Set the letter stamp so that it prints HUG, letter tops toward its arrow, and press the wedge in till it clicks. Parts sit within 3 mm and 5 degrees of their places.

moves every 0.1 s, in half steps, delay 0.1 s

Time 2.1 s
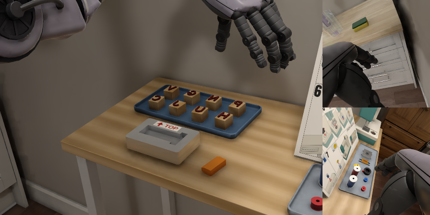C528 R529556402513599507571496430096t515488623i526605624m505606625r484606622l460602603e453524354 L380557552505599516596500472096t515512623i526395624m505394625r484394622l460398603e348519475

hold
Rm500498500
Rm500481499r501490501l500498501
Rm500456485r504458494l505476507
Rm500446462r505437467l511447495
Ri500499500m500461457r503451447l512441467
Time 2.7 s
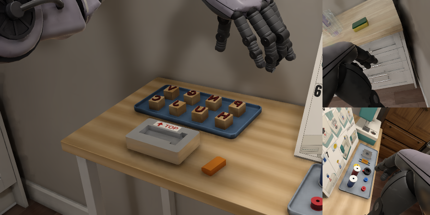C528 R529556402513599507571496430091t515488623i526605624m505582622r486588622l462594607e453524354 L380557552505599516596500472096t515512623i526395624m505394625r484394622l460398603e348519475

Rm500484471r501480456l507465454
Rr500498479l501492468
Ri500501500m500499494r500501493l499502486
Ri500499501m500500495l500501494
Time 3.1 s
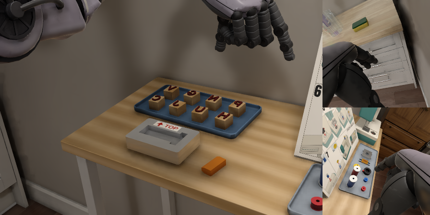C528 R529556402513599507571496430071t515488623i526604625m505543579r489540569l473537566e453524354 L380557552505599516596500472096t515512623i526395624m505394625r484394622l460398603e348519475

R498508504500490504500t500503501i499492501
R497520510503478508500t500507501i499488501
R496528517505468512500t500510501i499488500
R494530519507462511500t500510501i499490500
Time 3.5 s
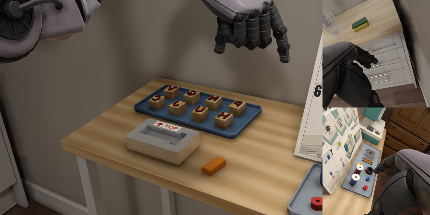C528 R529558403510599509576498435064t515491624i525596626m505543574r489540566l473538560e453524353 L380557552505599516596500472096t515512623i526395624m505394625r484394622l460398603e348519475

R494528519507462511500t500510500i499490500
R492526517507462511500t500510500i499490500
R492524519507462509500t500510500i499490500
R490522519509462509500t500510500
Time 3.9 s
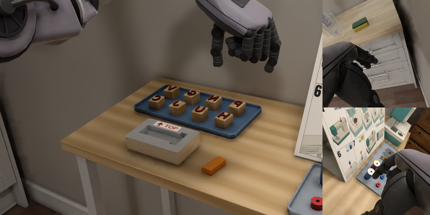C528 R527564407498599514590508458043t515505625i524583626m505543574r489540566l473538560e453522347 L380557552505599516596500472096t515512623i526395624m505394625r484394622l460398603e348519475

R490520519509462509500t500510500i500495500
R490516519509462509500t500509500i500496500
R492514519509462507500t500501500i499493499
R492514519509460507500t501514497i499481495m500500498r500500498l500500498
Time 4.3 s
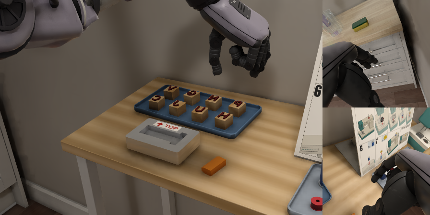C528 R525568411488598518598515484027t515517625i523575626m505543574r489540566l473538560e455519341 L380557552505599516596500472096t515512623i526395624m505394625r484394622l460398603e348519475

R494512517509460507500t500500499i500501500m500500501r500499500l500499500
R495512515507462507500t500502500i500503501m500500501r500500501
R497510514507462507500t499496501i501510502r500500501l500500501
R499510514505462508500
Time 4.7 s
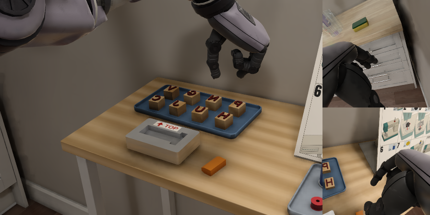C528 R523571415478596518597520513020t515521624i522569625m505543574r489540566l473537559e460516336 L380557552505599516596500472096t515512623i526395624m505394625r484394622l460398603e348519475

R499508512505462508500
R499508514505462508500
R499506512505460508500
R497506510505462508500
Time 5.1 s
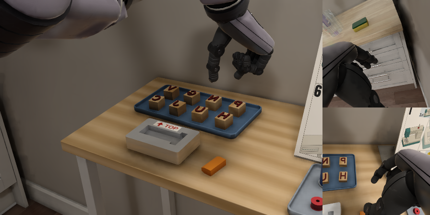C528 R523573417468594514589524539023t515520624i523573625m505543574r489540566l473537560e467513335 L380557552505599516596500472096t515512623i526395624m505394625r484394622l460398603e348519475

R497504510505462508500
R497502510507464507500
R499500508507474505500
hold
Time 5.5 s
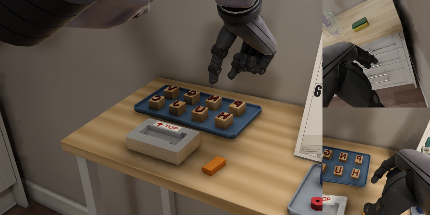C528 R522574419461592508574526562023t515520624i523573625m505543574r489540566l473537560e474511335 L380557552505599516596500472096t515512623i526395624m505394625r484394622l460398603e348519475

hold
R500500500500500500500
hold
hold
B500505500
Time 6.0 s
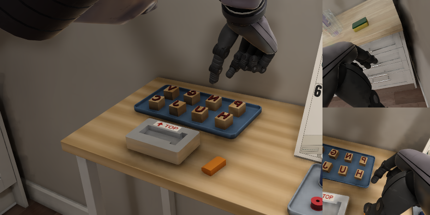C528 R522574420459591507570526567023t515520624i523573625m505543574r489540566l473537560e476510335 L380557552505599516596500472096t515512623i526395624m505394625r484394622l460398603e348519475

B500518500
B500532500
B500538500
B500533500
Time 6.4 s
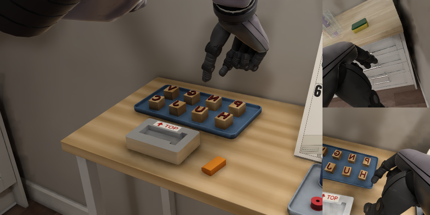C528 R517574423459591507570526567023t515520624i523573625m505543574r489540566l473537560e471510338 L375557555505599516596500472096t515512623i526395624m505394625r484394622l460398603e343519479

B500518500
hold
hold
hold
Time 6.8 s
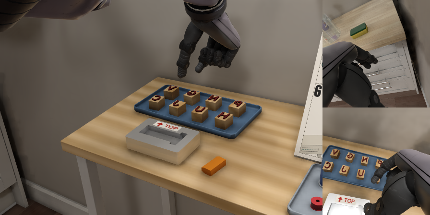C528 R509574429459591507570526567023t515520624i523573625m505543574r489540566l473537560e463510344 L367556561505599516596500472096t515512623i526395624m505394625r484394622l460398603e335519484

hold
hold
hold
R498510516502502500500
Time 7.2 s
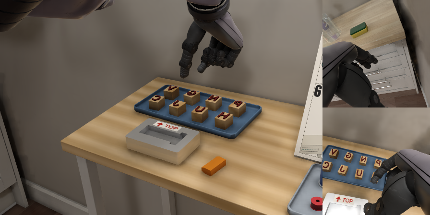C528 R509574428459591507570526567023t515520624i523573625m505543574r489540566l473537560e463510343 L368557560505599516596500472096t515512623i526395624m505394625r484394622l460398603e336519484

R497520532506502499500
R493534557508504497500
R495542571510506495500
R490550585512508497500
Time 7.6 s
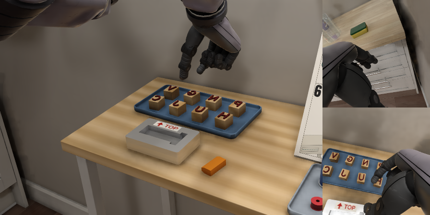C528 R509578434460591511571523566023t515520624i523573625m505543574r489540566l473537560e459515350 L368557560505599516596500472096t515512623i526395624m505394625r484394622l460398603e336519484

R491556591514508495500
R491558593514508495500
R491556593514508495500
R494548583514506495500
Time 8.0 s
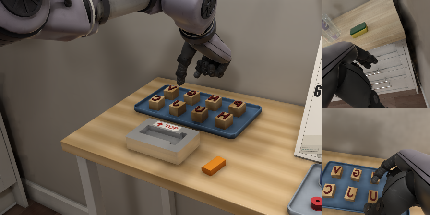C528 R508589453463591521575516564023t515520624i523573625m505543574r489540566l473537560e451524371 L368557560505599516596500472096t515512623i526395624m505394625r484394622l460398603e336519484

R495542569512506495500
R497532551508506495500
R497522532504504498500
R498510516
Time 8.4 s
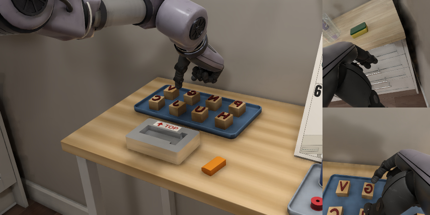C528 R507598468467590529578509562023t515520624i523573625m505543574r489540566l473537560e448525386 L368556561505599516596500472096t515512623i526395624m505394625r484394622l460398603e336519484

R500504504
hold
hold
R500498500502500500500
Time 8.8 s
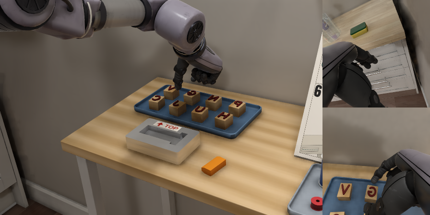C528 R507599470467590530578508562023t515520624i523573625m505543574r489540566l473537560e448525388 L368557560505599516596500472096t515512623i526395624m505394625r484394622l460398603e336519484

hold
R504506504
R511520511500502500500
R516530517
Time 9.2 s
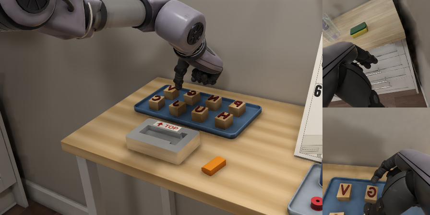C528 R507600471467589531578508562023t515520624i523573625m505543574r489540566l473537560e448525388 L368557560505599516596500472096t515512623i526395624m505394625r484394622l460398603e336519484

R516532517
R511532509
R504532504
R500524500
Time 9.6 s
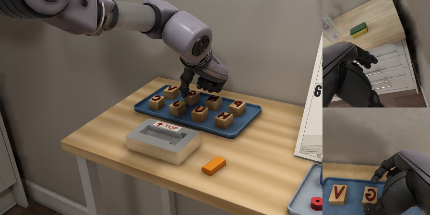C528 R510607473467589531579508561023t515520624i523573625m505543574r489540566l473537560e452524395 L368556561505599516596500472096t515512623i526395624m505394625r484394622l460398603e336519484

hold
R500504500
hold
hold
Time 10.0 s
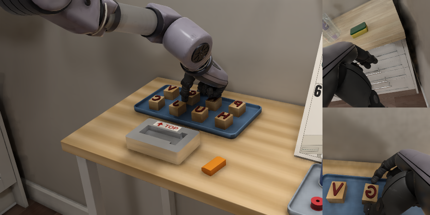C528 R510609473468589531579508561023t515520624i523573625m505543574r489540566l473537560e454523397 L368557560505599516596500472096t515512623i526395624m505394625r484394622l460398603e336519484

Rt500504500i500497500
Rt500505500i499496500
Rt500505500
Rt500504500i499496500
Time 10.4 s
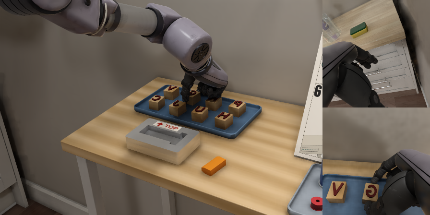C528 R510609473468589531579508561018t515524624i523570625m505543574r489540566l473537560e454523397 L368557560505599516596500472096t515512623i526395624m505394625r484394622l460398603e336519484

Rt500504500i499496500
Rt501502500i500498500
Rt501507498i500493498m500500498r500500498l500500498
R500500500t501513496i499488496m500500497r500500497
R500490500t501513496i499487496m500500497r500500497l500500497
R500472500t502514497i499487497m500500497r500500497
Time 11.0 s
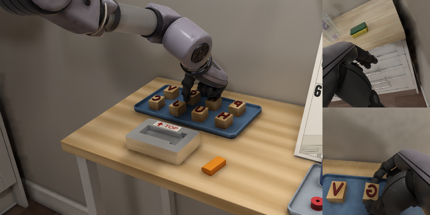C528 R510609473468589531579508561014t514526624i522568625m505543572r489540564l473538558e454523397 L368557560505599516596500472096t515512623i526395624m505394625r484394622l460398603e336519484

R497452494m500500497r500500497l500500498
R493434487498498502500i499487496m500500497r500500497l500500498
R481442466496496502500i499486496m500500497r500500497l500500498
R466466439494494505500
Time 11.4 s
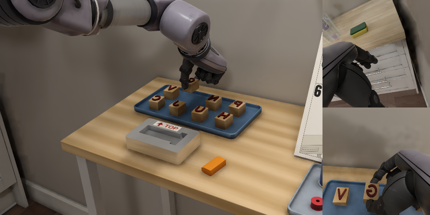C528 R509598472467589530578508561014t514527624i522568625m505544568r489540560l473538555e450525391 L368557561505599516596500472096t515512623i526395624m505394625r484394622l460398603e336519484

R454492418493492507500i499487496m500500497r500501498l500501498
R449500409493490507500
R449500409493490507500m500500497r500501498l500501498
R449502411491492509500
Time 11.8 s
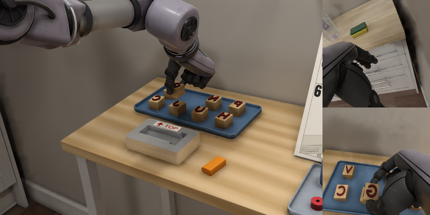C528 R499596455463590524575514565014t514527624i522567625m505544565r488541557l473538553e444526375 L368557560505599516596500472096t515512623i526395624m505394625r484394622l460398603e336519484

R451504414493492507500
R458508424495492507500m500501499r500502499l500501499
R466512437494494505500
R476516456
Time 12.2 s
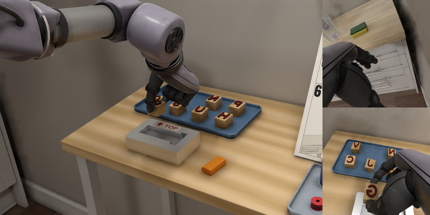C528 R489597438458589517570521568014t514527624i522567625m505544563r488542556l472539551e440523358 L368557560505599516596500472096t515512623i526395624m505394625r484394622l460398603e336519484

R486514475
R495508488500500502500
hold
R500500500
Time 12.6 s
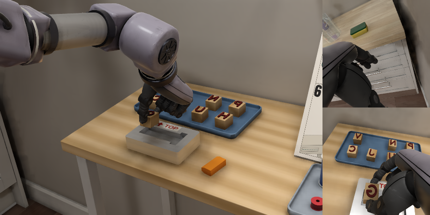C528 R486599433457589516570522568015t514527624i522567625m505545563r488543555l472540551e438521354 L368557560505599516596500472096t515512623i526395624m505394625r484394622l460398603e336519484

hold
R498504500498502502500
R496512500494506503500
R496516500494508503500t504514496l500501500
R496516500
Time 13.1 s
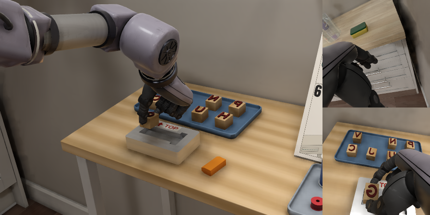C528 R486600433456588515571524566015t514527624i522567625m505545563r488543555l472540551e438522355 L368557560505599516596500472096t515512623i526395624m505394625r484394622l460398603e336519484

R500512502
R503506506
R502504504504500498500
R500504498509500493500
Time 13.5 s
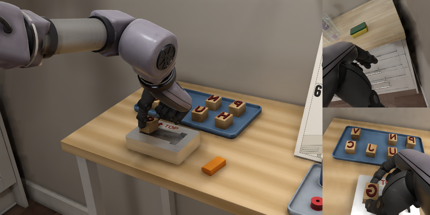C528 R486602434456588515572525565015t515527624i522568625m505545563r488543555l472541551e437523357 L368557560505599516596500472096t515512623i526395624m505394625r484394622l460398603e336519484

R498504496515500488500
R498506496517500488500
R495508494515500490500
R496510496511500493500
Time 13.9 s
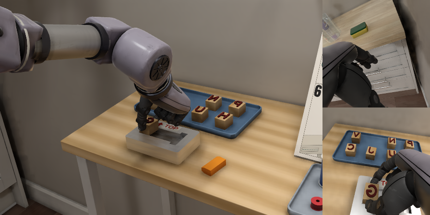C528 R486603433461589523573515566015t515526624i522567625m505545563r488543555l472541551e435522354 L368557560505599516596500472096t515512623i526395624m505394625r484394622l460398603e336519484

R494508499
R494506501
R496504500502500500500
hold
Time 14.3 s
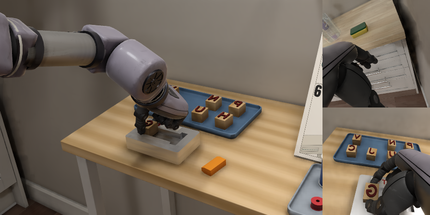C528 R485605433464589527574509567015t515526624i522567625m505545563r488543555l472541551e434521353 L368557560505599516596500472096t515512623i526395624m505394625r484394622l460398603e336519484

hold
Rt502510498i499490498
Rt501503499i500497499
Rt500499500i500501500
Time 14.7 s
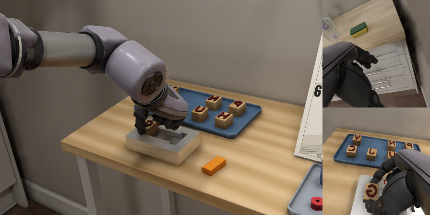C528 R485605433464589528574508567015t514526624i522567625m505545563r488543555l472541551e434521352 L368557560505599516596500472096t515512623i526395624m505394625r484394622l460398603e336519484

hold
Ri500501500
Rt500499500i500501500
Rt500497500i500504500
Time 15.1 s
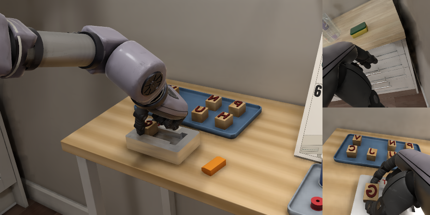C528 R485605433464589528574508567017t514525624i522569625m505545563r488543555l472541551e434521352 L368557560505599516596500472096t515512623i526395624m505394625r484394622l460398603e336519484

Rt500496500i500504500
Ri500505500
Rt500497500i500504501
R500500500i500504501
R500482500t501500500
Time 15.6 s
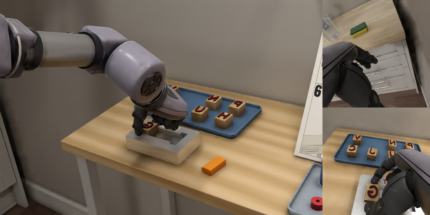C528 R485605433464589528574508567022t514521624i523571625m505545563r488543555l472541551e434521352 L368557560505599516596500472096t515512623i526395624m505394625r484394622l460398603e336519484

R504464502t500501500
R523456514498498500500i500499500m500499504r500499503l500499503
R547462530500496500500t500500501m500499506r500499505l500499504
R571482547500494498500i500499500m500500506r500499505l500499504
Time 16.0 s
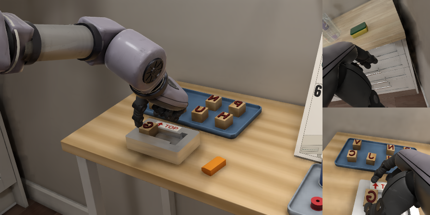C528 R486599434464589527573509567023t514521624i523574625m505544564r488543556l472540552e435520351 L368557560505599516596500472096t515512623i526395624m505394625r484394622l460398603e336519484

R583502552500494498500t501499500m500500506r500499505l500499504
R581510550500494500500m500500505r500499505l500499504
R573510543500494500500m500500504r500499504l500499503
R555508533l500499502
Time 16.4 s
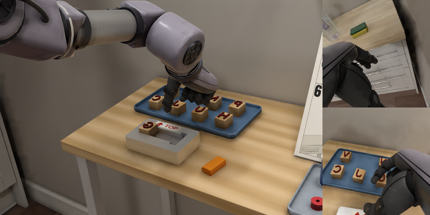C528 R502598444463589526570508571023t515520624i523573625m505543572r489541563l473539558e448522361 L368556561505599516596500472096t515512623i526395624m505394625r484394622l460398603e336519484

R537506525500498498500r500499501
R517504510
hold
hold
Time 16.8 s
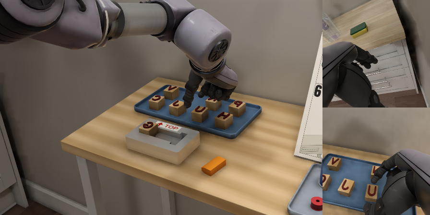C528 R510599449463589525569508572024t515520624i523573625m505544574r489540566l473538560e456522369 L368556561505599516596500472096t515512623i526395624m505394625r484394622l460398603e336519484

R500500500
R500502502
R505512510
R512524519
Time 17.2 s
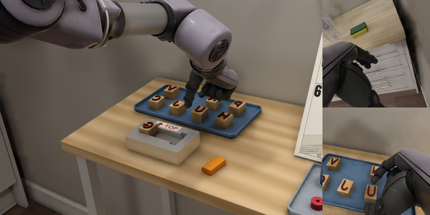C528 R511600449463589525569508572024t515520624i523573625m505544574r489540566l473538560e456522370 L368557560505599516596500472096t515512623i526395624m505394625r484394622l460398603e336519484

R512532521
R510534517
R505534508
R502528504500500498500
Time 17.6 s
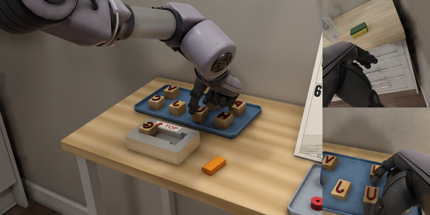C528 R513606453463589525569508572024t515520624i523573625m505544574r489540566l473538560e458523377 L368557560505599516596500472096t515512623i526395624m505394625r484394622l460398603e336519484

R502516500
R500506498
hold
hold
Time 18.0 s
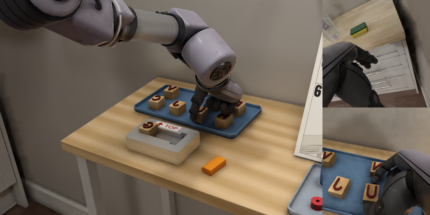C528 R513609453464590525569508572024t515520624i523573625m505544574r489540566l473538560e459522381 L368557560505599516596500472096t515512623i526395624m505394625r484394622l460398603e336519484

Rt500501500i500499500
Rt500504500i500496500
Ri500496500
Rt500504500i500496500
Rt500503500i500496500
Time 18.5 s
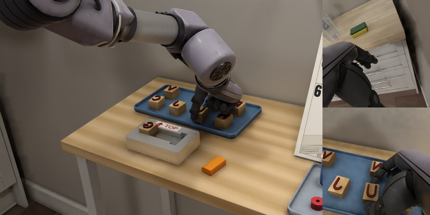C528 R513609453464590525569508572018t515524624i522569625m505544574r489540566l473538560e459522380 L368557560505599516596500472096t515512623i526395624m505394625r484394622l460398603e336519484

Rt500503500i500495500
Ri500496499
Rt500509498i499491497m500500497r500500498l500500498
R500496500t501514497i499488496r500500497
R500478500m500500497r500500497l500500497
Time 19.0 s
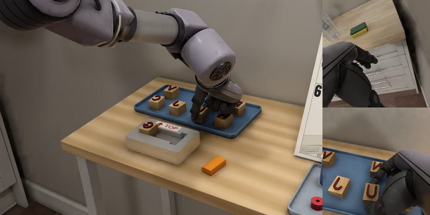C528 R513609453464590525569508572016t514524624i522566625m505544572r489540565l473538558e459522380 L368557560505599516596500472096t515512623i526395624m505394625r484394622l460398603e336519484

R500458498t503515497i499487497m500500497r500500497
R488440485496500502500m500500497r500500497l500500498
R471436469492502505500i499487496m500500497r500500497l500500498
R446458445489502507500
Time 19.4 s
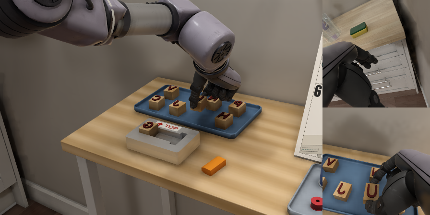C528 R511600451463590524569510572015t514526624i522567626m505544568r489540561l473538556e457523374 L368556561505599516596500472096t515512623i526395624m505394625r484394622l460398603e336519484

R431486428489504509500i499486496m500500497r500501497l500501498
R426502421487504511500
R435508428489502509500m500500497r500501498l500501498
R453514448492500505500
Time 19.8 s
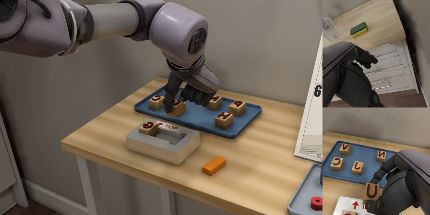C528 R498597436458589517570520569015t514526624i522567626m505544565r488541557l473539553e448521358 L368557560505599516596500472096t515512623i526395624m505394625r484394622l460398603e336519484

R464518461496500504500m500501498r500501499l500501498
R480512482
R495504494
hold
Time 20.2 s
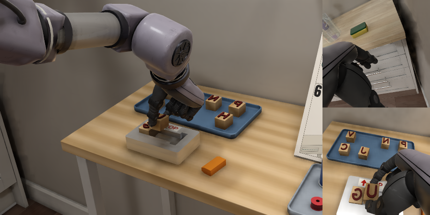C528 R491599430457589515570523568015t514526624i522567626m505545563r488542556l472540551e443520351 L368557560505599516596500472096t515512623i526395624m505394625r484394622l460398603e336519484

hold
R500508500496502500500
R498516500496504500500
R498518502498504500500
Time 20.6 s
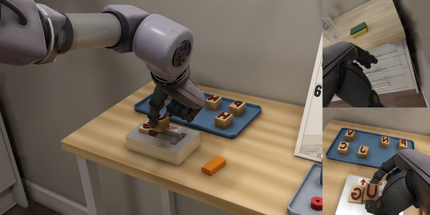C528 R491600430456589514570524567015t514526624i522567626m505545563r488542556l472540551e443520352 L368557560505599516596500472096t515512623i526395624m505394625r484394622l460398603e336519484

R500516500
R502510502
R502504504502500500500
R500502502508500495500
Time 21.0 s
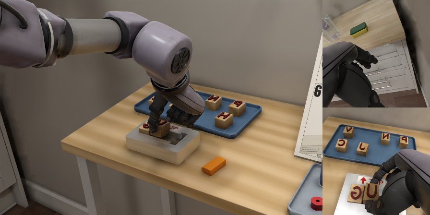C528 R492603430457589514571524566015t514525624i522566626m505545563r488542556l472540551e442521354 L368557560505599516596500472096t515512623i526395624m505394625r484394622l460398603e336519484

R500504498513500491500
R498506496515500488500
R497508494517500488500
R496508496513500493500
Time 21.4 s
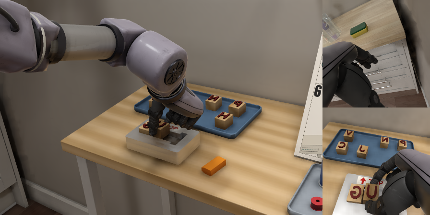C528 R491604430462590522572514568016t515525625i522566626m505545563r488542556l472540551e441520352 L368557560505599516596500472096t515512623i526395624m505394625r484394622l460398603e336519484

R494506499508502495500
R494504501504502498500
R494506501
hold
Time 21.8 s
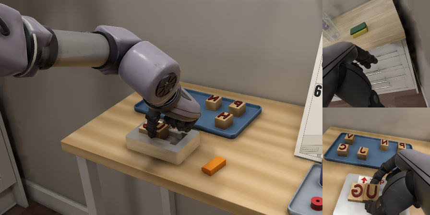C528 R491605430465590527573508568016t514525624i522566626m505545563r488542556l472540551e439520350 L368557560505599516596500472096t515512623i526395624m505394625r484394622l460398603e336519484

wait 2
Rt502507498i500494498
Rt499500500i500499500
Rt500499500i500501500
hold
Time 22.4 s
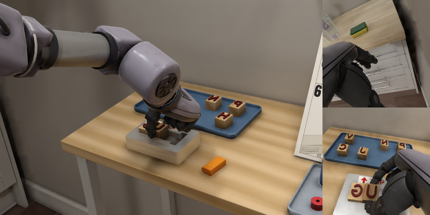C528 R491605430465590527573508568017t515524624i522566625m505545563r488542556l472540551e439520350 L368557560505599516596500472096t515512623i526395624m505394625r484394622l460398603e336519484

Rt500499500i500502500
Ri500502500
Rt500495500i501506500m500500501
Rt500495500i501508500m500499505r500499505l500499504
Rt500495500i501508501m500500506r500498506
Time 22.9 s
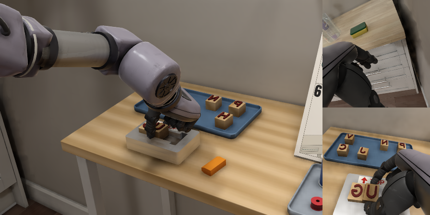C528 R491605430465590527573508568021t515521624i522569625m505545564r488542556l472540551e439520350 L368557560505599516596500472096t515512623i526395624m505394625r484394622l460398603e336519484

Ri501508501m500500506r500498506l500499505
R498492500m500500506r500499505l500499504
R498472500t500501500i501507501m500499505l500499504
R517458506500500502500t500502500i500501500
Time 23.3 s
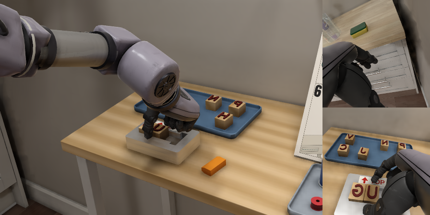C528 R490604430465590527573508568028t515517624i523576626m505544572r489540564l473538558e439520350 L368557560505599516596500472096t515512623i526395624m505394625r484394622l460398603e336519484

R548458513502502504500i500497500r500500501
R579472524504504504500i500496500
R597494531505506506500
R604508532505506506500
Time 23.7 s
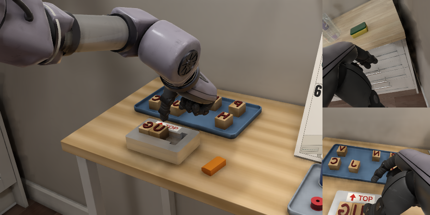C528 R501597433464588530574508567024t515519624i523574626m505543574r489540566l473538559e446518349 L368557560505599516596500472096t515512623i526395624m505394625r484394622l460398603e336519484

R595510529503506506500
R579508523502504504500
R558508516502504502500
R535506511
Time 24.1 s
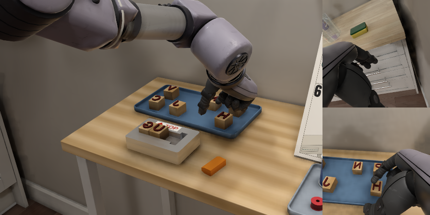C528 R519599439461586533576509564024t515519624i523573626m505543574r489540566l473538559e461518361 L368556561505599516596500472096t515512623i526395624m505394625r484394622l460398603e336519484

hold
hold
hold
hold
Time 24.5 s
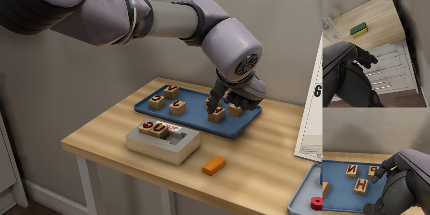C528 R522599439462586534577509564024t515519624i523573626m505543574r489540566l473538559e464518364 L368557560505599516596500472096t515512623i526395624m505394625r484394622l460398603e336519484

R492500517493498491500
R481500534488496481500
R474498543488494477500
R479498536488496479500
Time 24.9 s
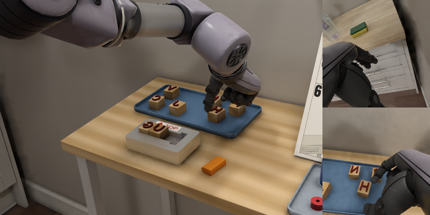C528 R520599444468590528576506565024t515519624i523573626m505543574r489540566l473538559e461520367 L368556561505599516596500472096t515512623i526395624m505394625r484394622l460398603e336519484

R490498521493498487500
R495500511
hold
hold
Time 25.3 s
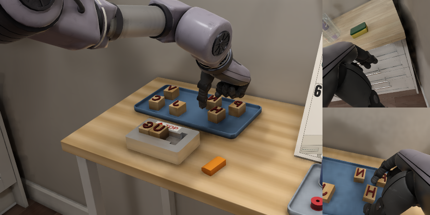C528 R518599447475594524575503566024t515519624i523573626m505543574r489540566l473538559e455523371 L368557560505599516596500472096t515512623i526395624m505394625r484394622l460398603e336519484

R505512510
R512524517
R514532521500498498500
R512534515
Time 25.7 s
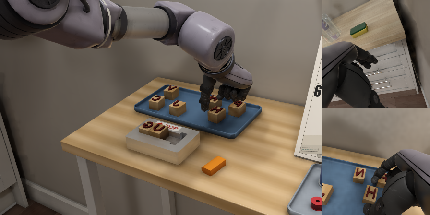C528 R520602449475594524575503566024t515519624i523573626m505543574r489540566l473538559e456523374 L368557561505599516596500472096t515512623i526395624m505394625r484394622l460398603e336519484

R507532505
R502528502
R500516500
R500506500
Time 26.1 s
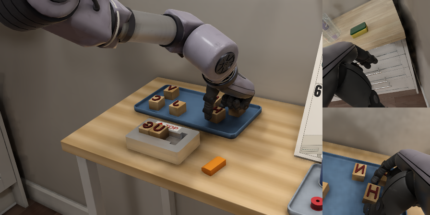C528 R521609451475594524575503566024t515519624i523573626m505543574r489540566l473538559e458523380 L368557560505599516596500472096t515512623i526395624m505394625r484394622l460398603e336519484

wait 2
Rt500501500i500498500
Rt500504500i500495500
Rt500505500i500495500
Rt500505500i500495500
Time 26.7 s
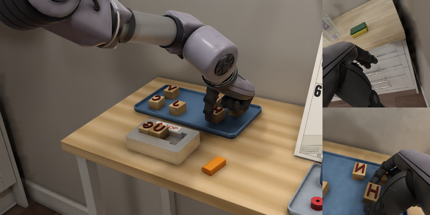C528 R521609451476594524575503566020t515522624i523570626m505543574r489540566l473538559e459523381 L368557560505599516596500472096t515512623i526395624m505394625r484394622l460398603e336519484

Rt500504500i500495500
Rt500501499i500497499
Rt501507499i500493498m500500499r500501499l500500499
Rt501513497i499488496m500500497r500500497l500500497
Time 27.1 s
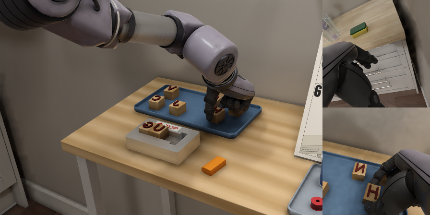C528 R521609451476594524575503566017t515523624i522567626m505543574r489540566l473538559e458523381 L368557560505599516596500472096t515512623i526395624m505394625r484394622l460398603e336519484

R500498500t501515496i499487496r500500497
R500482500t502515497i499486496m500500497r500500497l500500498
R500464500t503514497m500500497r500500497l500500498
R493444493498498502500m500500497r500500497l500500498
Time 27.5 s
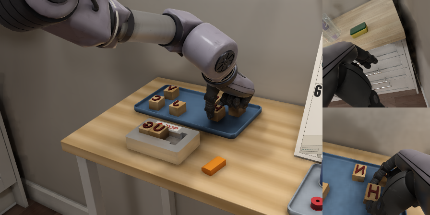C528 R521607451476594524575503566015t514525624i522566625m505543570r489540562l473538556e458523380 L368556561505599516596500472096t515512623i526395624m505394625r484394622l460398603e336519484

R482436484496496504500m500500497r500500497l500500498
R462454461494492505500
R442478441491488507500m500500497r500501498l500501498
R429496429489484509500
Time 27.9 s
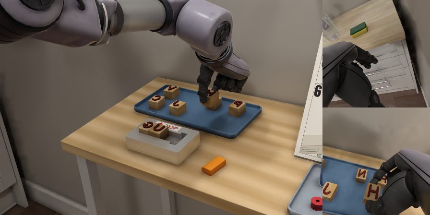C528 R516596445473594520572507569015t514525624i522566625m505543567r489540559l473538554e455523370 L368556561505599516596500472096t515512623i526395624m505394625r484394622l460398603e336519484

R431500430489484511500m500500497r500501498l500501498
R435506436491486509500
R444510443493490507500
R456514456m500502499r500502499l500501499
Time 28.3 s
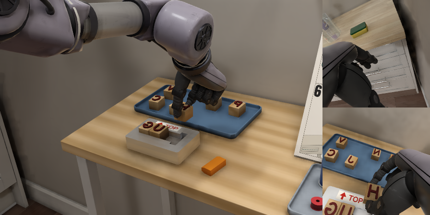C528 R502596431466594510565516575015t514525624i522566625m505544563r488541556l473539552e450520355 L368557560505599516596500472096t515512623i526395624m505394625r484394622l460398603e336519484

R471516471498496504500
R487512485
hold
R500500500
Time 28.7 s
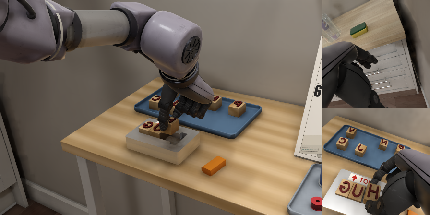C528 R496599426464593508562518576016t514525624i522566625m505545563r488543556l472540551e446519350 L368557560505599516596500472096t515512623i526395624m505394625r484394622l460398603e336519484

hold
R500502502500502500500
R500508502496508500500
R498514504494512501500
R498516504496510500500
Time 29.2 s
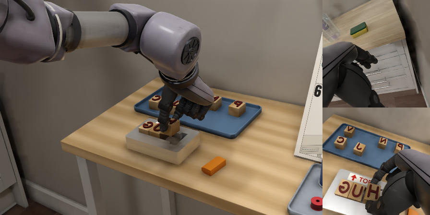C528 R496600426464593507565520573016t514525624i522566625m505545563r488543556l472540551e446519350 L368557560505599516596500472096t515512623i526395624m505394625r484394622l460398603e336519484

R500514504498504500500
R502508504
R503504506502500498500t504514497
R500502500508500495500
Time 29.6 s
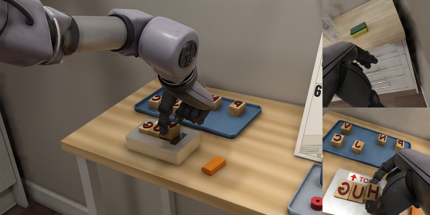C528 R496602427464593507567521571016t514525624i522566625m505545563r488543556l472540551e445520353 L368557560505599516596500472096t515512623i526395624m505394625r484394622l460398603e336519484

R498504496513500491500
R497506494517500488500
R495508494517500488500
R496510496513500491500
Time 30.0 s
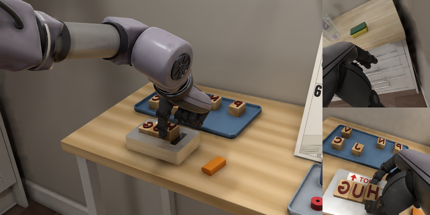C528 R496603427470594516568510573016t515525624i522566625m505545563r488543556l472540551e443520351 L368557560505599516596500472096t515512623i526395624m505394625r484394622l460398603e336519484

R496510498508500495500
R496508500504500498500
R496504500
hold
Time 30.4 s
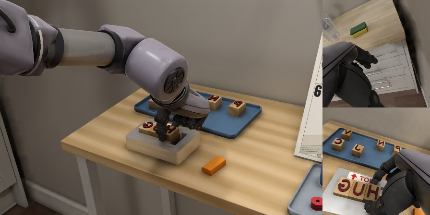C528 R496604427473594520568504573016t515525624i522566625m505545563r488543556l472540551e441519349 L368557560505599516596500472096t515512623i526395624m505394625r484394622l460398603e336519484

hold
Rt502511497i499490497
Rt501504499i500497499
Rt500499500i500501500
hold
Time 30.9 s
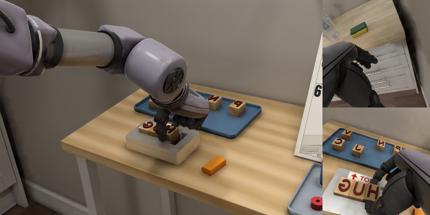C528 R495605427473594520568504573017t515525624i522566625m505545563r488543556l472540551e441519349 L368557560505599516596500472096t515512623i526395624m505394625r484394622l460398603e336519484

Rt500499500
Rt500498500i500501500
Rt500496500i500503500
Rt501492501i501507500m500499503r500499503l500499502
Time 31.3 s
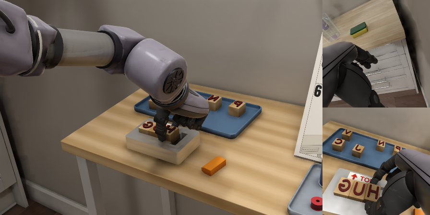C528 R495605427473594520568503573018t515524624i522568626m505545563r488543556l472540551e441519349 L368557560505599516596500472096t515512623i526395624m505394625r484394622l460398603e336519484

Rt501487501i501509500m500498507r500497506l500499504
Rt500487500i501508500m500498507r500497507l500499504
Rt499489500m500499507r500499506l500499505
Rm500500505r500500504l500499504
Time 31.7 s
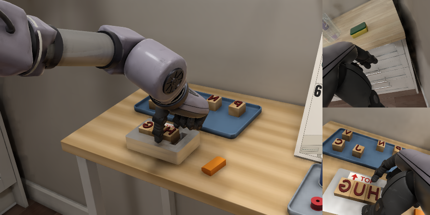C528 R495605427473594521568503573032t516514624i523577626m505543569r489540561l473539554e441519349 L368557561505599516596500472096t515512623i526395624m505394625r484394622l460398603e336519484

R498500498l500499503
R498482498500500502500t499499500r500500502l500500502
R502464496502502504500t500504500
R520460476507506509500t500506500i499495500r500499500
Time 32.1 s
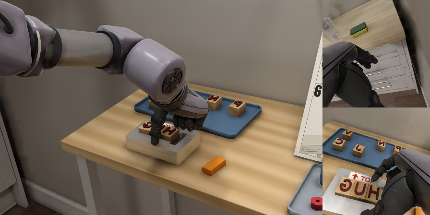C528 R495604427473594521568504573039t515507624i523579626m505543574r489540565l473538559e441519349 L368557561505599516596500472096t515512623i526395624m505394625r484394622l460398603e336519484

R538472454512510515500t500511500i499490499m500500497r500500497l500500498
R552494435514512519500t500501500i500501500m500500501r500500501l500499500
R555514428516514521500t500499500i500503500r500500501l500500501
R557522428516516523500t500498500i501506501
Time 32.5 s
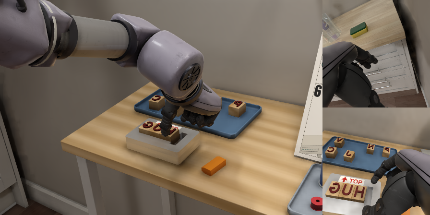C528 R501598419466590529572505569028t515516625i523573625m505543572r489540565l473538558e450512339 L368557560505599516596500472096t515512623i526395624m505394625r484394622l460398603e336519484

R556522432516514521500
R549518441514512517500
R536510458509510513500
R518506478505506510500
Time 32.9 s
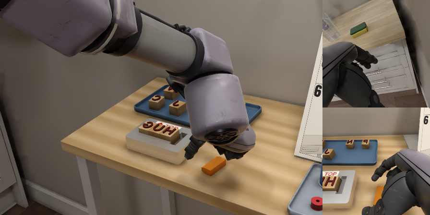C528 R512602405458581542578508562033t515514625i523579626m505543575r489540566l473538560e465505337 L368557560505599516596500472096t515512623i526395624m505394625r484394622l460398603e336519484

R507504491502502504500
hold
hold
R500502502
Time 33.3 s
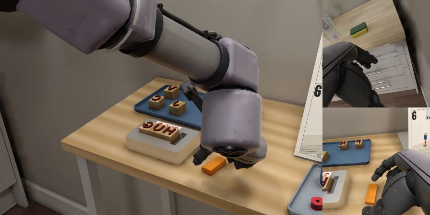C528 R514603402457578545579509561033t515514625i523579626m505543575r489540566l473538560e468504339 L368557560505599516596500472096t515512623i526395624m505394625r484394622l460398603e336519484

R507512509
R513524515502502500500
R514532519
R509536513
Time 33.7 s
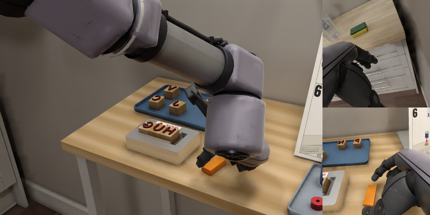C528 R516606404457578546579508560033t515514625i523579626m505543575r489540566l473538560e469507343 L368557561505599516596500472096t515512623i526395624m505394625r484394622l460398603e336519484

R507534507
R502528504
R500516500
R498508500
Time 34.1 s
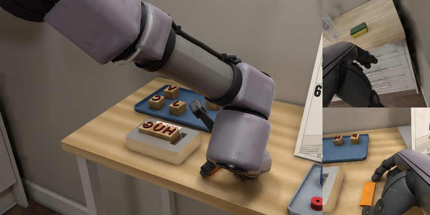C528 R517612406457577546580508560033t515514625i523579626m505543575r489540566l473538560e471511353 L368556561505599516596500472096t515512623i526395624m505394625r484394622l460398603e336519484

hold
hold
Rt500503500i500498500
Rt500506500i499494500
hold
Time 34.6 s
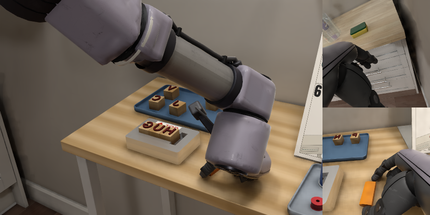C528 R517613406457578546580508560031t515515625i523578626m505543575r489540566l473538560e471511354 L368557560505599516596500472096t515512623i526395624m505394625r484394622l460398603e336519484

R500502498t500505500i499494500
Rt500500499i500497499
Rt500505499i499491498m500500499r500500499l500500499
Rt501511498i499487497m500500497r500500497l500500497
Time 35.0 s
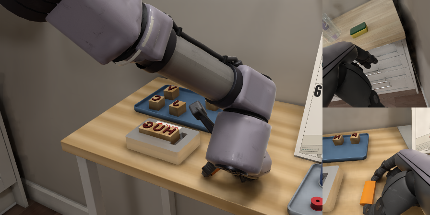C528 R517613406457578546580508560026t515518624i523575626m505543575r489540566l473538560e471511354 L368557561505599516596500472096t515512623i526395624m505394625r484394622l460398603e336519484

Rt501515498i499485497
R500498498m500500497r500500497l500500497
R500482498498500498500m500500497r500500497
R500460500496500496500t501515497m500500497r500500497l500500498
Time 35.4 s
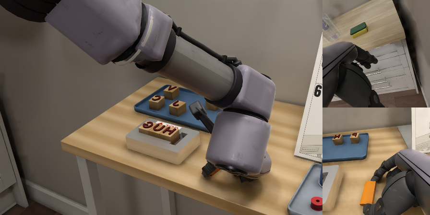C528 R517612406457578546580509560024t515519624i523573626m505543571r489540562l473538556e471511354 L368557561505599516596500472096t515512623i526395624m505394625r484394622l460398603e336519484

R498440500493500495500t501510498i499490498m500500497r500500497l500500498
R496432502491498491500t502506499i500494499m500500497r500501497l500500498
R491442507487496485500t502508499i499492499m500500497l500501498
R487456513482496480500t502511499i499490498m500500497r500501498l500501498
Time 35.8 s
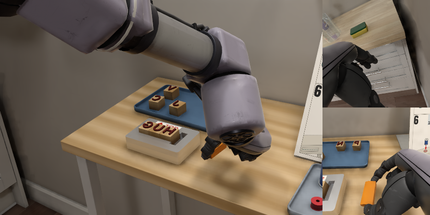C528 R517601405461583541579508560025t514518624i523573626m505543567r488541558l473538554e467506340 L368557560505599516596500472096t515512623i526395624m505394625r484394622l460398603e336519484

R482470520480496476500t501512498i499488497r500501499
R482478522479494474500t502513498i499487497m500501498r500501499l500501499
R482488520477494472500t502515498i499486497r500501499l500501499
R482494518475494470500m500501499r500501499
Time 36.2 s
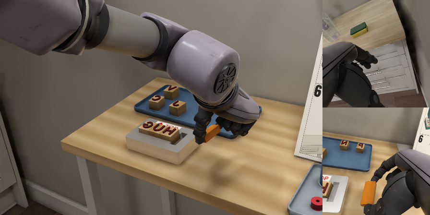C528 R514595409474593526578504563025t514519624i523573626m505544564r488542557l472539552e458505333 L368557560505599516596500472096t515512623i526395624m505394625r484394622l460398603e336519484

R482498518475496470500m500501499l500501499
R484498518475496472500
R484500518475494472500
R482500518475494470500t503513497i499487497
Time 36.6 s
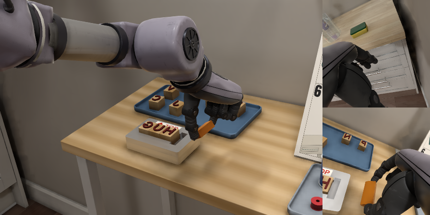C528 R511594411492599508576501565025t514519625i523573626m505545563r488543556l472540551e446512337 L368557560505599516596500472096t515512623i526395624m505394625r484394622l460398603e336519484

R482502518475494470500t503511498i499489498
R482502518475494470500t502509498i499491498
R483502516475494472500t502508499i499492499
R483502516475494472500t501506499i499494499m500500501
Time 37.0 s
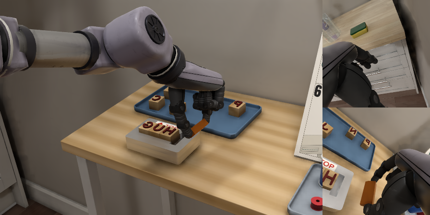C528 R508594414513599490573497568026t515519624i523573626m505545563r488543556l472540551e435518345 L368556561505599516596500472096t515512623i526395624m505394625r484394622l460398603e336519484

R483502516475494472500m500499501r500500501l500499501
R482502518475494472500m500499502
R482502518475494472500
R484504518475494472500
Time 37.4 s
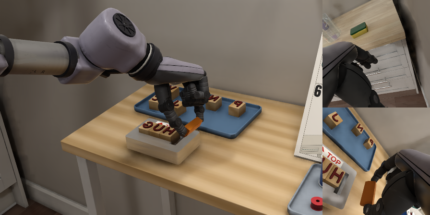C528 R506594417532591474570496572026t515518624i523573626m505544564r488543557l472540552e425522355 L368557560505599516596500472096t515512623i526395624m505394625r484394622l460398603e336519484

R482506518475494472500
R480506518475494472500
R478508520475494472500
R476512522475494472500
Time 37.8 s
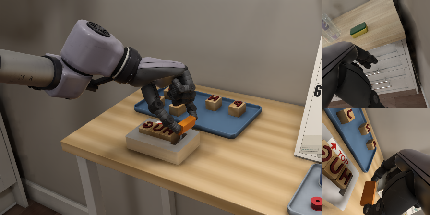C528 R502595421549577460566496575026t515518624i523573626m505544565r488543557l472539552e419524363 L368557560505599516596500472096t515512623i526395624m505394625r484394622l460398603e336519484

R476518522482494478500
R478522522486496483500t501508499i499493499r500499501l500500501
R485518515t502509499i499491498
Rt502511499i499490498m500500499r500500499l500501500
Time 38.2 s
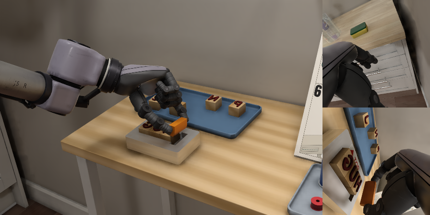C528 R498598425561564453563497577026t515518624i523573626m505544565r488542557l472539552e417525370 L368557560505599516596500472096t515512623i526395624m505394625r484394622l460398603e336519484

Rt501509499i499491498l500501499
Rt501507499i499494499l500500499
Rr500500501
R500504500498502502500m500500501l500499501
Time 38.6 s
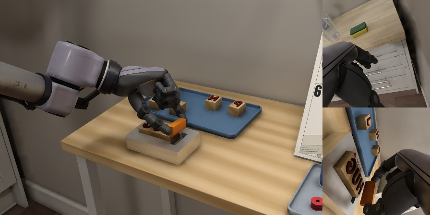C528 R498599425561564453563497577026t515518624i523573626m505544564r488542556l472540552e417525371 L368557560505599516596500472096t515512623i526395624m505394625r484394622l460398603e336519484

R502510500496506504500
R502514500
R502514502
R500512500500502500500
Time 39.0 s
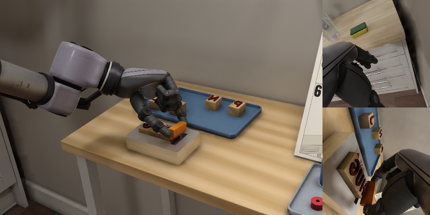C528 R498601425558564450565499576026t515518624i523573626m505544565r488542557l472539553e417525373 L368556561505599516596500472096t515512623i526395624m505394625r484394622l460398603e336519484

R502506504
R502502504506500495500
R500504500511500493500
R497506494511500493500t502508499
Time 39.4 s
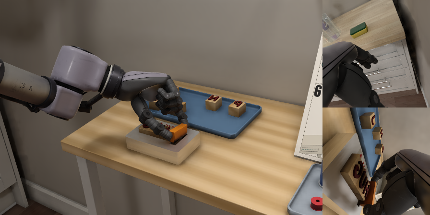C528 R498602426559564451566496575026t515518624i523573626m505544565r488542557l472539553e419526374 L368556561505599516596500472096t515512623i526395624m505394625r484394622l460398603e336519484

R498508496511500493500t501510499i499491499
R498508496510498495500t501511498i499490498m500500499r500500499l500501499
R498506496506500497500t501510498i499491498
R498504496504500498500t502507499i500493498
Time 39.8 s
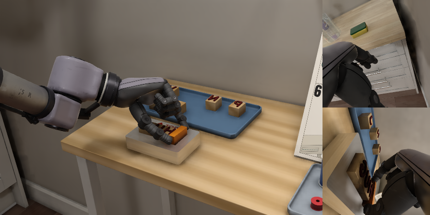C528 R498603425562565456565488575025t514519624i523573626m505544564r488542557l472540552e420526372 L368557560505599516596500472096t515512623i526395624m505394625r484394622l460398603e336519484

R498502500i499493499
R500502500500500500500m500500501r500500501
R500500500t502509499i499491498
Rt502508499i499492498m500500499r500501500
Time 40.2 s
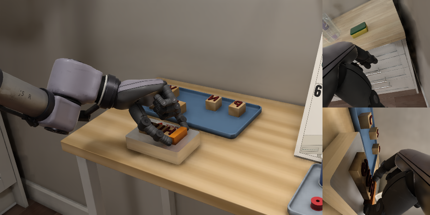C528 R498604425563565457565487575025t515519624i523574626m505544564r488542557l472540552e420526372 L368557560505599516596500472096t515512623i526395624m505394625r484394622l460398603e336519484

Rt502506499i500494499m500500499r500500499
Rt501502500i500498500r500499500
Rt499500500i500500501m500500501r500499500
Rt500499500i500501500
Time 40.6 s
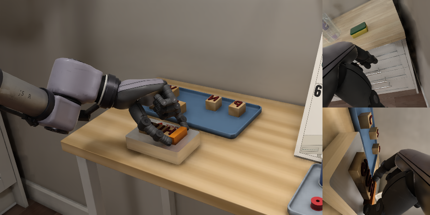C528 R498604425563565457565487575026t515518624i523574626m505544564r488542557l472540552e420526372 L368557560505599516596500472096t515512623i526395624m505394625r484394622l460398603e336519484

hold
Rt500499500i500501500
Rt500498500i500502500
hold
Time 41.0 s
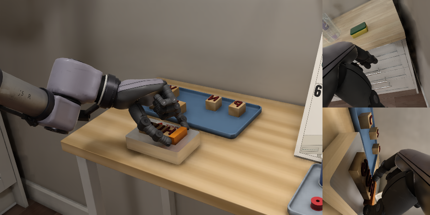C528 R498604425563565457565487575028t514517624i523576626m505544565r488542557l472540552e420526372 L368557560505599516596500472096t515512623i526395624m505394625r484394622l460398603e336519484

Rt500499500m500499503r500500503l500499502
R500486498504498502500m500499506r500499505l501498505
R502468496509496505500m500500506r500498506l501498506
R503462488517490508500t501500500m500500505r500499505
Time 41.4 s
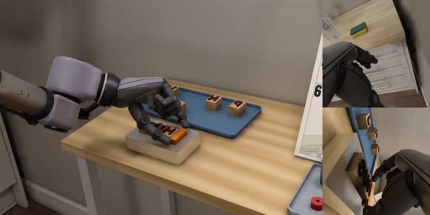C528 R498602425562566458565486575030t514515624i523577626m505543569r489541561l473538555e419525371 L368556561505599516596500472096t515512623i526395624m505394625r484394622l460398603e336519484

R504470482527486513500m500500504r500500504l500500503
R506480477532484515500
R506486477532484515500l500500501
R506488477532484515500
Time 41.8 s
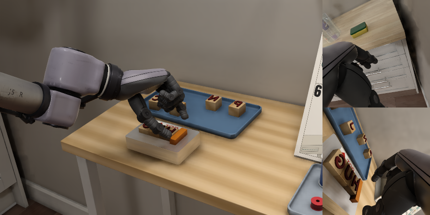C528 R498597422559578478559477577030t515515624i523577626m505543574r489540566l473538559e418522358 L368557560505599516596500472096t515512623i526395624m505394625r484394622l460398603e336519484

R508490477534484517500
R508490477532484515500
R506492479530484515500
R503496486519488510500
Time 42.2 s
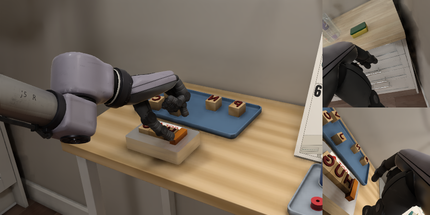C528 R499595418552586502553466577030t515515624i523577626m505543574r489540566l473538559e427517343 L368557560505599516596500472096t515512623i526395624m505394625r484394622l460398603e336519484

hold
R500500500502500502500
hold
hold
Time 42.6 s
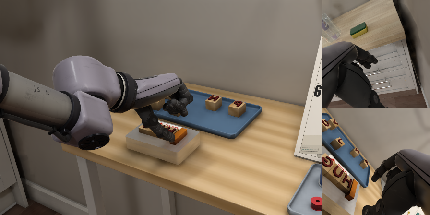C528 R499595417548587509552463577030t515515624i523577626m505543574r489540566l473538559e433514337 L368556561505599516596500472096t515512623i526395624m505394625r484394622l460398603e336519484

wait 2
Rt502501500i500502500
Rt522511500i501514499m500500511r500499504l500500501
Rt546534490i504538492m500520541r500503527l500499512
Rt549555473i505550483m500570548r498539552l498515536
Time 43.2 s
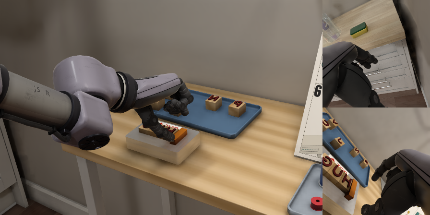C528 R499595417548587509552463577029t522518625i524582626m505543577r489540567l473538560e433514337 L368557560505599516596500472096t515512623i526395624m505394625r484394622l460398603e336519484

Rt525565458i505546475m500602516r492592534l489556540
Rt493556461m500580488r491596500l483580512
Rt484532478i501511489r494560478
Rt489511493i500501499r498516489
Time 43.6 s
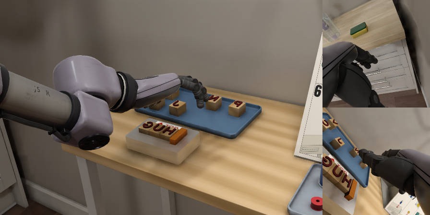C528 R499595417548587509552463577035t570590583i530639602m505640614r482624614l462592604e433514337 L368557560505599516596500472096t515512623i526395624m505394625r484394622l460398603e336519484

Rt497496504i498482515m500486510r500499500l499505496
Rt495481511i495451528m500441517r503466518l503486509
Rt486468512i492422523m500406489r507419507l511448512
Rt473458504i493430508m500421455r508409467l515425484
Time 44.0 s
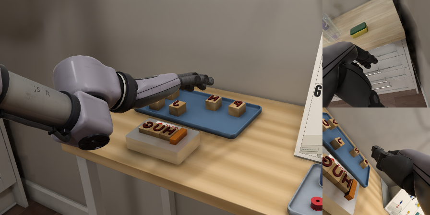C528 R499595417548587509552463577012t557595582i527619617m505623622r481630609l458614593e433514337 L368557560505599516596500472096t515512623i526395624m505394625r484394622l460398603e336519484

Rt469461494i496460498m500462453r504442448l511443461
Rt480477494i499487497r501483461l504476465
Ri500496499m500499493
Rt491496496i500502501r500500496l500499494
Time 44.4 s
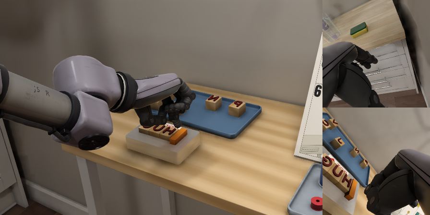C528 R499595417548587509552463577000t530549586i520545624m505544577r489540570l473538567e433514337 L368557560505599516596500472096t515512623i526395624m505394625r484394622l460398603e336519484

R501504506l500500495
R500510522502500500500t498499498
R501518532t499499498i500499500
R501526530502500502500t499500498
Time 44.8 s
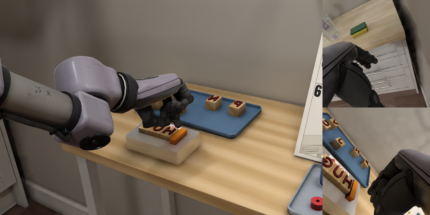C528 R499596419548587509552463577000t522544582i520547625m505544575r489540566l473537560e433515339 L368557560505599516596500472096t515512623i526395624m505394625r484394622l460398603e336519484

R500530520
R499526508
R500522502
R500520500
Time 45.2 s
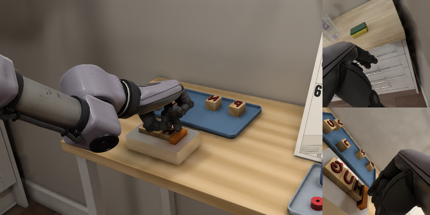C528 R500601423548587510552462576000t521544581i520546624m505544575r489540566l473537559e434518345 L368556561505599516596500472096t515512623i526395624m505394625r484394622l460398603e336519484

R500522500
R498528496
R498532496i500502501
R498532496
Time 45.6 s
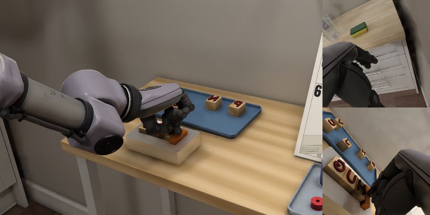C528 R500602424549587512552461576000t521544580i520543623m505544575r489540566l473537559e435518346 L368557560505599516596500472096t515512623i526395624m505394625r484394622l460398603e336519484

hold
hold
Ri500505502
R495526492i500506502
R495508492
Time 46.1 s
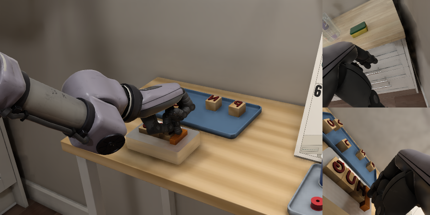C528 R500602424549587512552460576000t521544580i520542623m505544575r489540566l473537559e435518346 L368557560505599516596500472096t515512623i526395624m505394625r484394622l460398603e336519484

R493486493i500506502
R491460493496502500500i500505502
R480442482496502502500
R458448464492504505500i500501500
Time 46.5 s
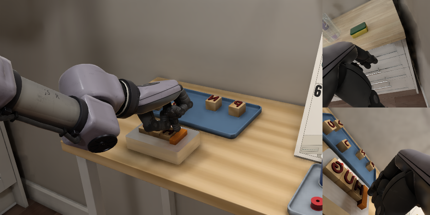C528 R499599423547587510553463576000t521544580i520547624m505544575r489540566l473537559e433517343 L368556561505599516596500472096t515512623i526395624m505394625r484394622l460398603e336519484

R443458449489504507500
R439464448489504509500
R449468455491504507500
R463474467494504505500
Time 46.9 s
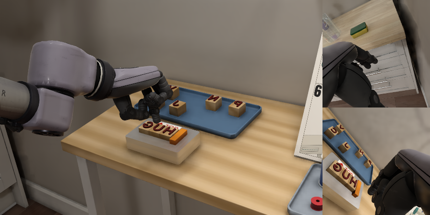C528 R489590414542590503556471577000t521544580i520548624m505544575r489540566l473537559e420511334 L368556560505599516596500472096t515512623i526395624m505394625r484394622l460398603e336519484

R474484478496502502500
R489492489
R498498496498502500500
hold
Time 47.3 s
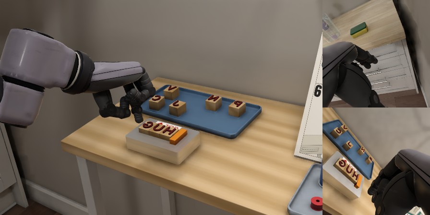C528 R483586409540592500558474577000t521544580i520548624m505544575r489540566l473537559e413507331 L368556560505599516596500472096t515512623i526395624m505394625r484394622l460398603e336519484

R500502502500500500500
hold
hold
Rt500500501i500501501
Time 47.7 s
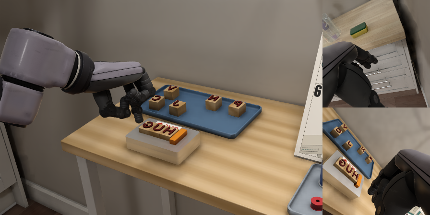C528 R483586409540592499558475577000t521544580i520548624m505544575r489540566l473537559e413507331 L368556560505599516596500472096t515512623i526395624m505394625r484394622l460398603e336519484

Rt500500513i501513504m500500508r500499503
Rt497486535i503530505m500509529r501499519l501498510
Rt495458541i504547500m500537545r499521547l499506534
Rt495447526i504542496m500559538r496555550l493536547
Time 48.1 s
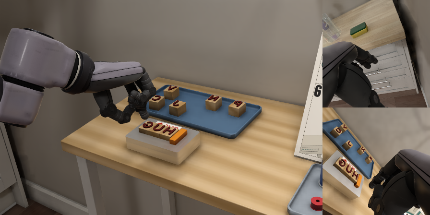C528 R483586409540592499558475577006t519538607i522570629m505547597r489538580l474535567e413507331 L368556560505599516596500472096t515512623i526395624m505394625r484394622l460398603e336519484

Rt498462508i503527495m500543519r495559532l487563530
Rt499482498m500524502r496543507l489551509
Rt500493498m500511499r498517498l494528495
Rt500497499r499508498l498510496
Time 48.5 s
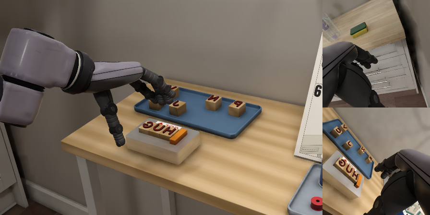C528 R483586409540592499558475577096t515490623i526605625m505601625r484601623l462596606e413507331 L368556560505599516596500472096t515512623i526395624m505394625r484394622l460398603e336519484

hold
hold
hold
hold
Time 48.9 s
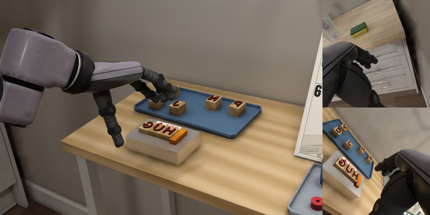C528 R483586409540592499558475577096t515488623i526605624m505606625r484606622l461601604e413507331 L368557560505599516596500472096t515512623i526395624m505394625r484394622l460398603e336519484

hold
hold
hold
hold
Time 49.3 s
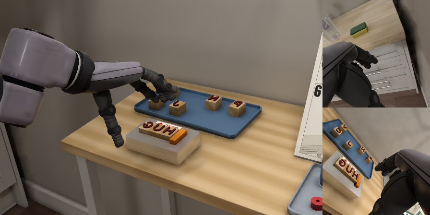C528 R483586409540592499558475577096t515488623i526605624m505606625r484606622l461601604e413507331 L368557560505599516596500472096t515512623i526395624m505394625r484394622l460398603e336519484

hold
hold
hold
hold
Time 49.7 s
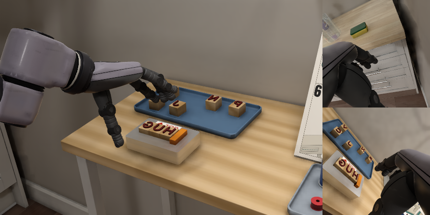C528 R483586409540592499558475577096t515488623i526605624m505606625r484606622l461601604e413507331 L368557560505599516596500472096t515512623i526395624m505394625r484394622l460398603e336519484

done
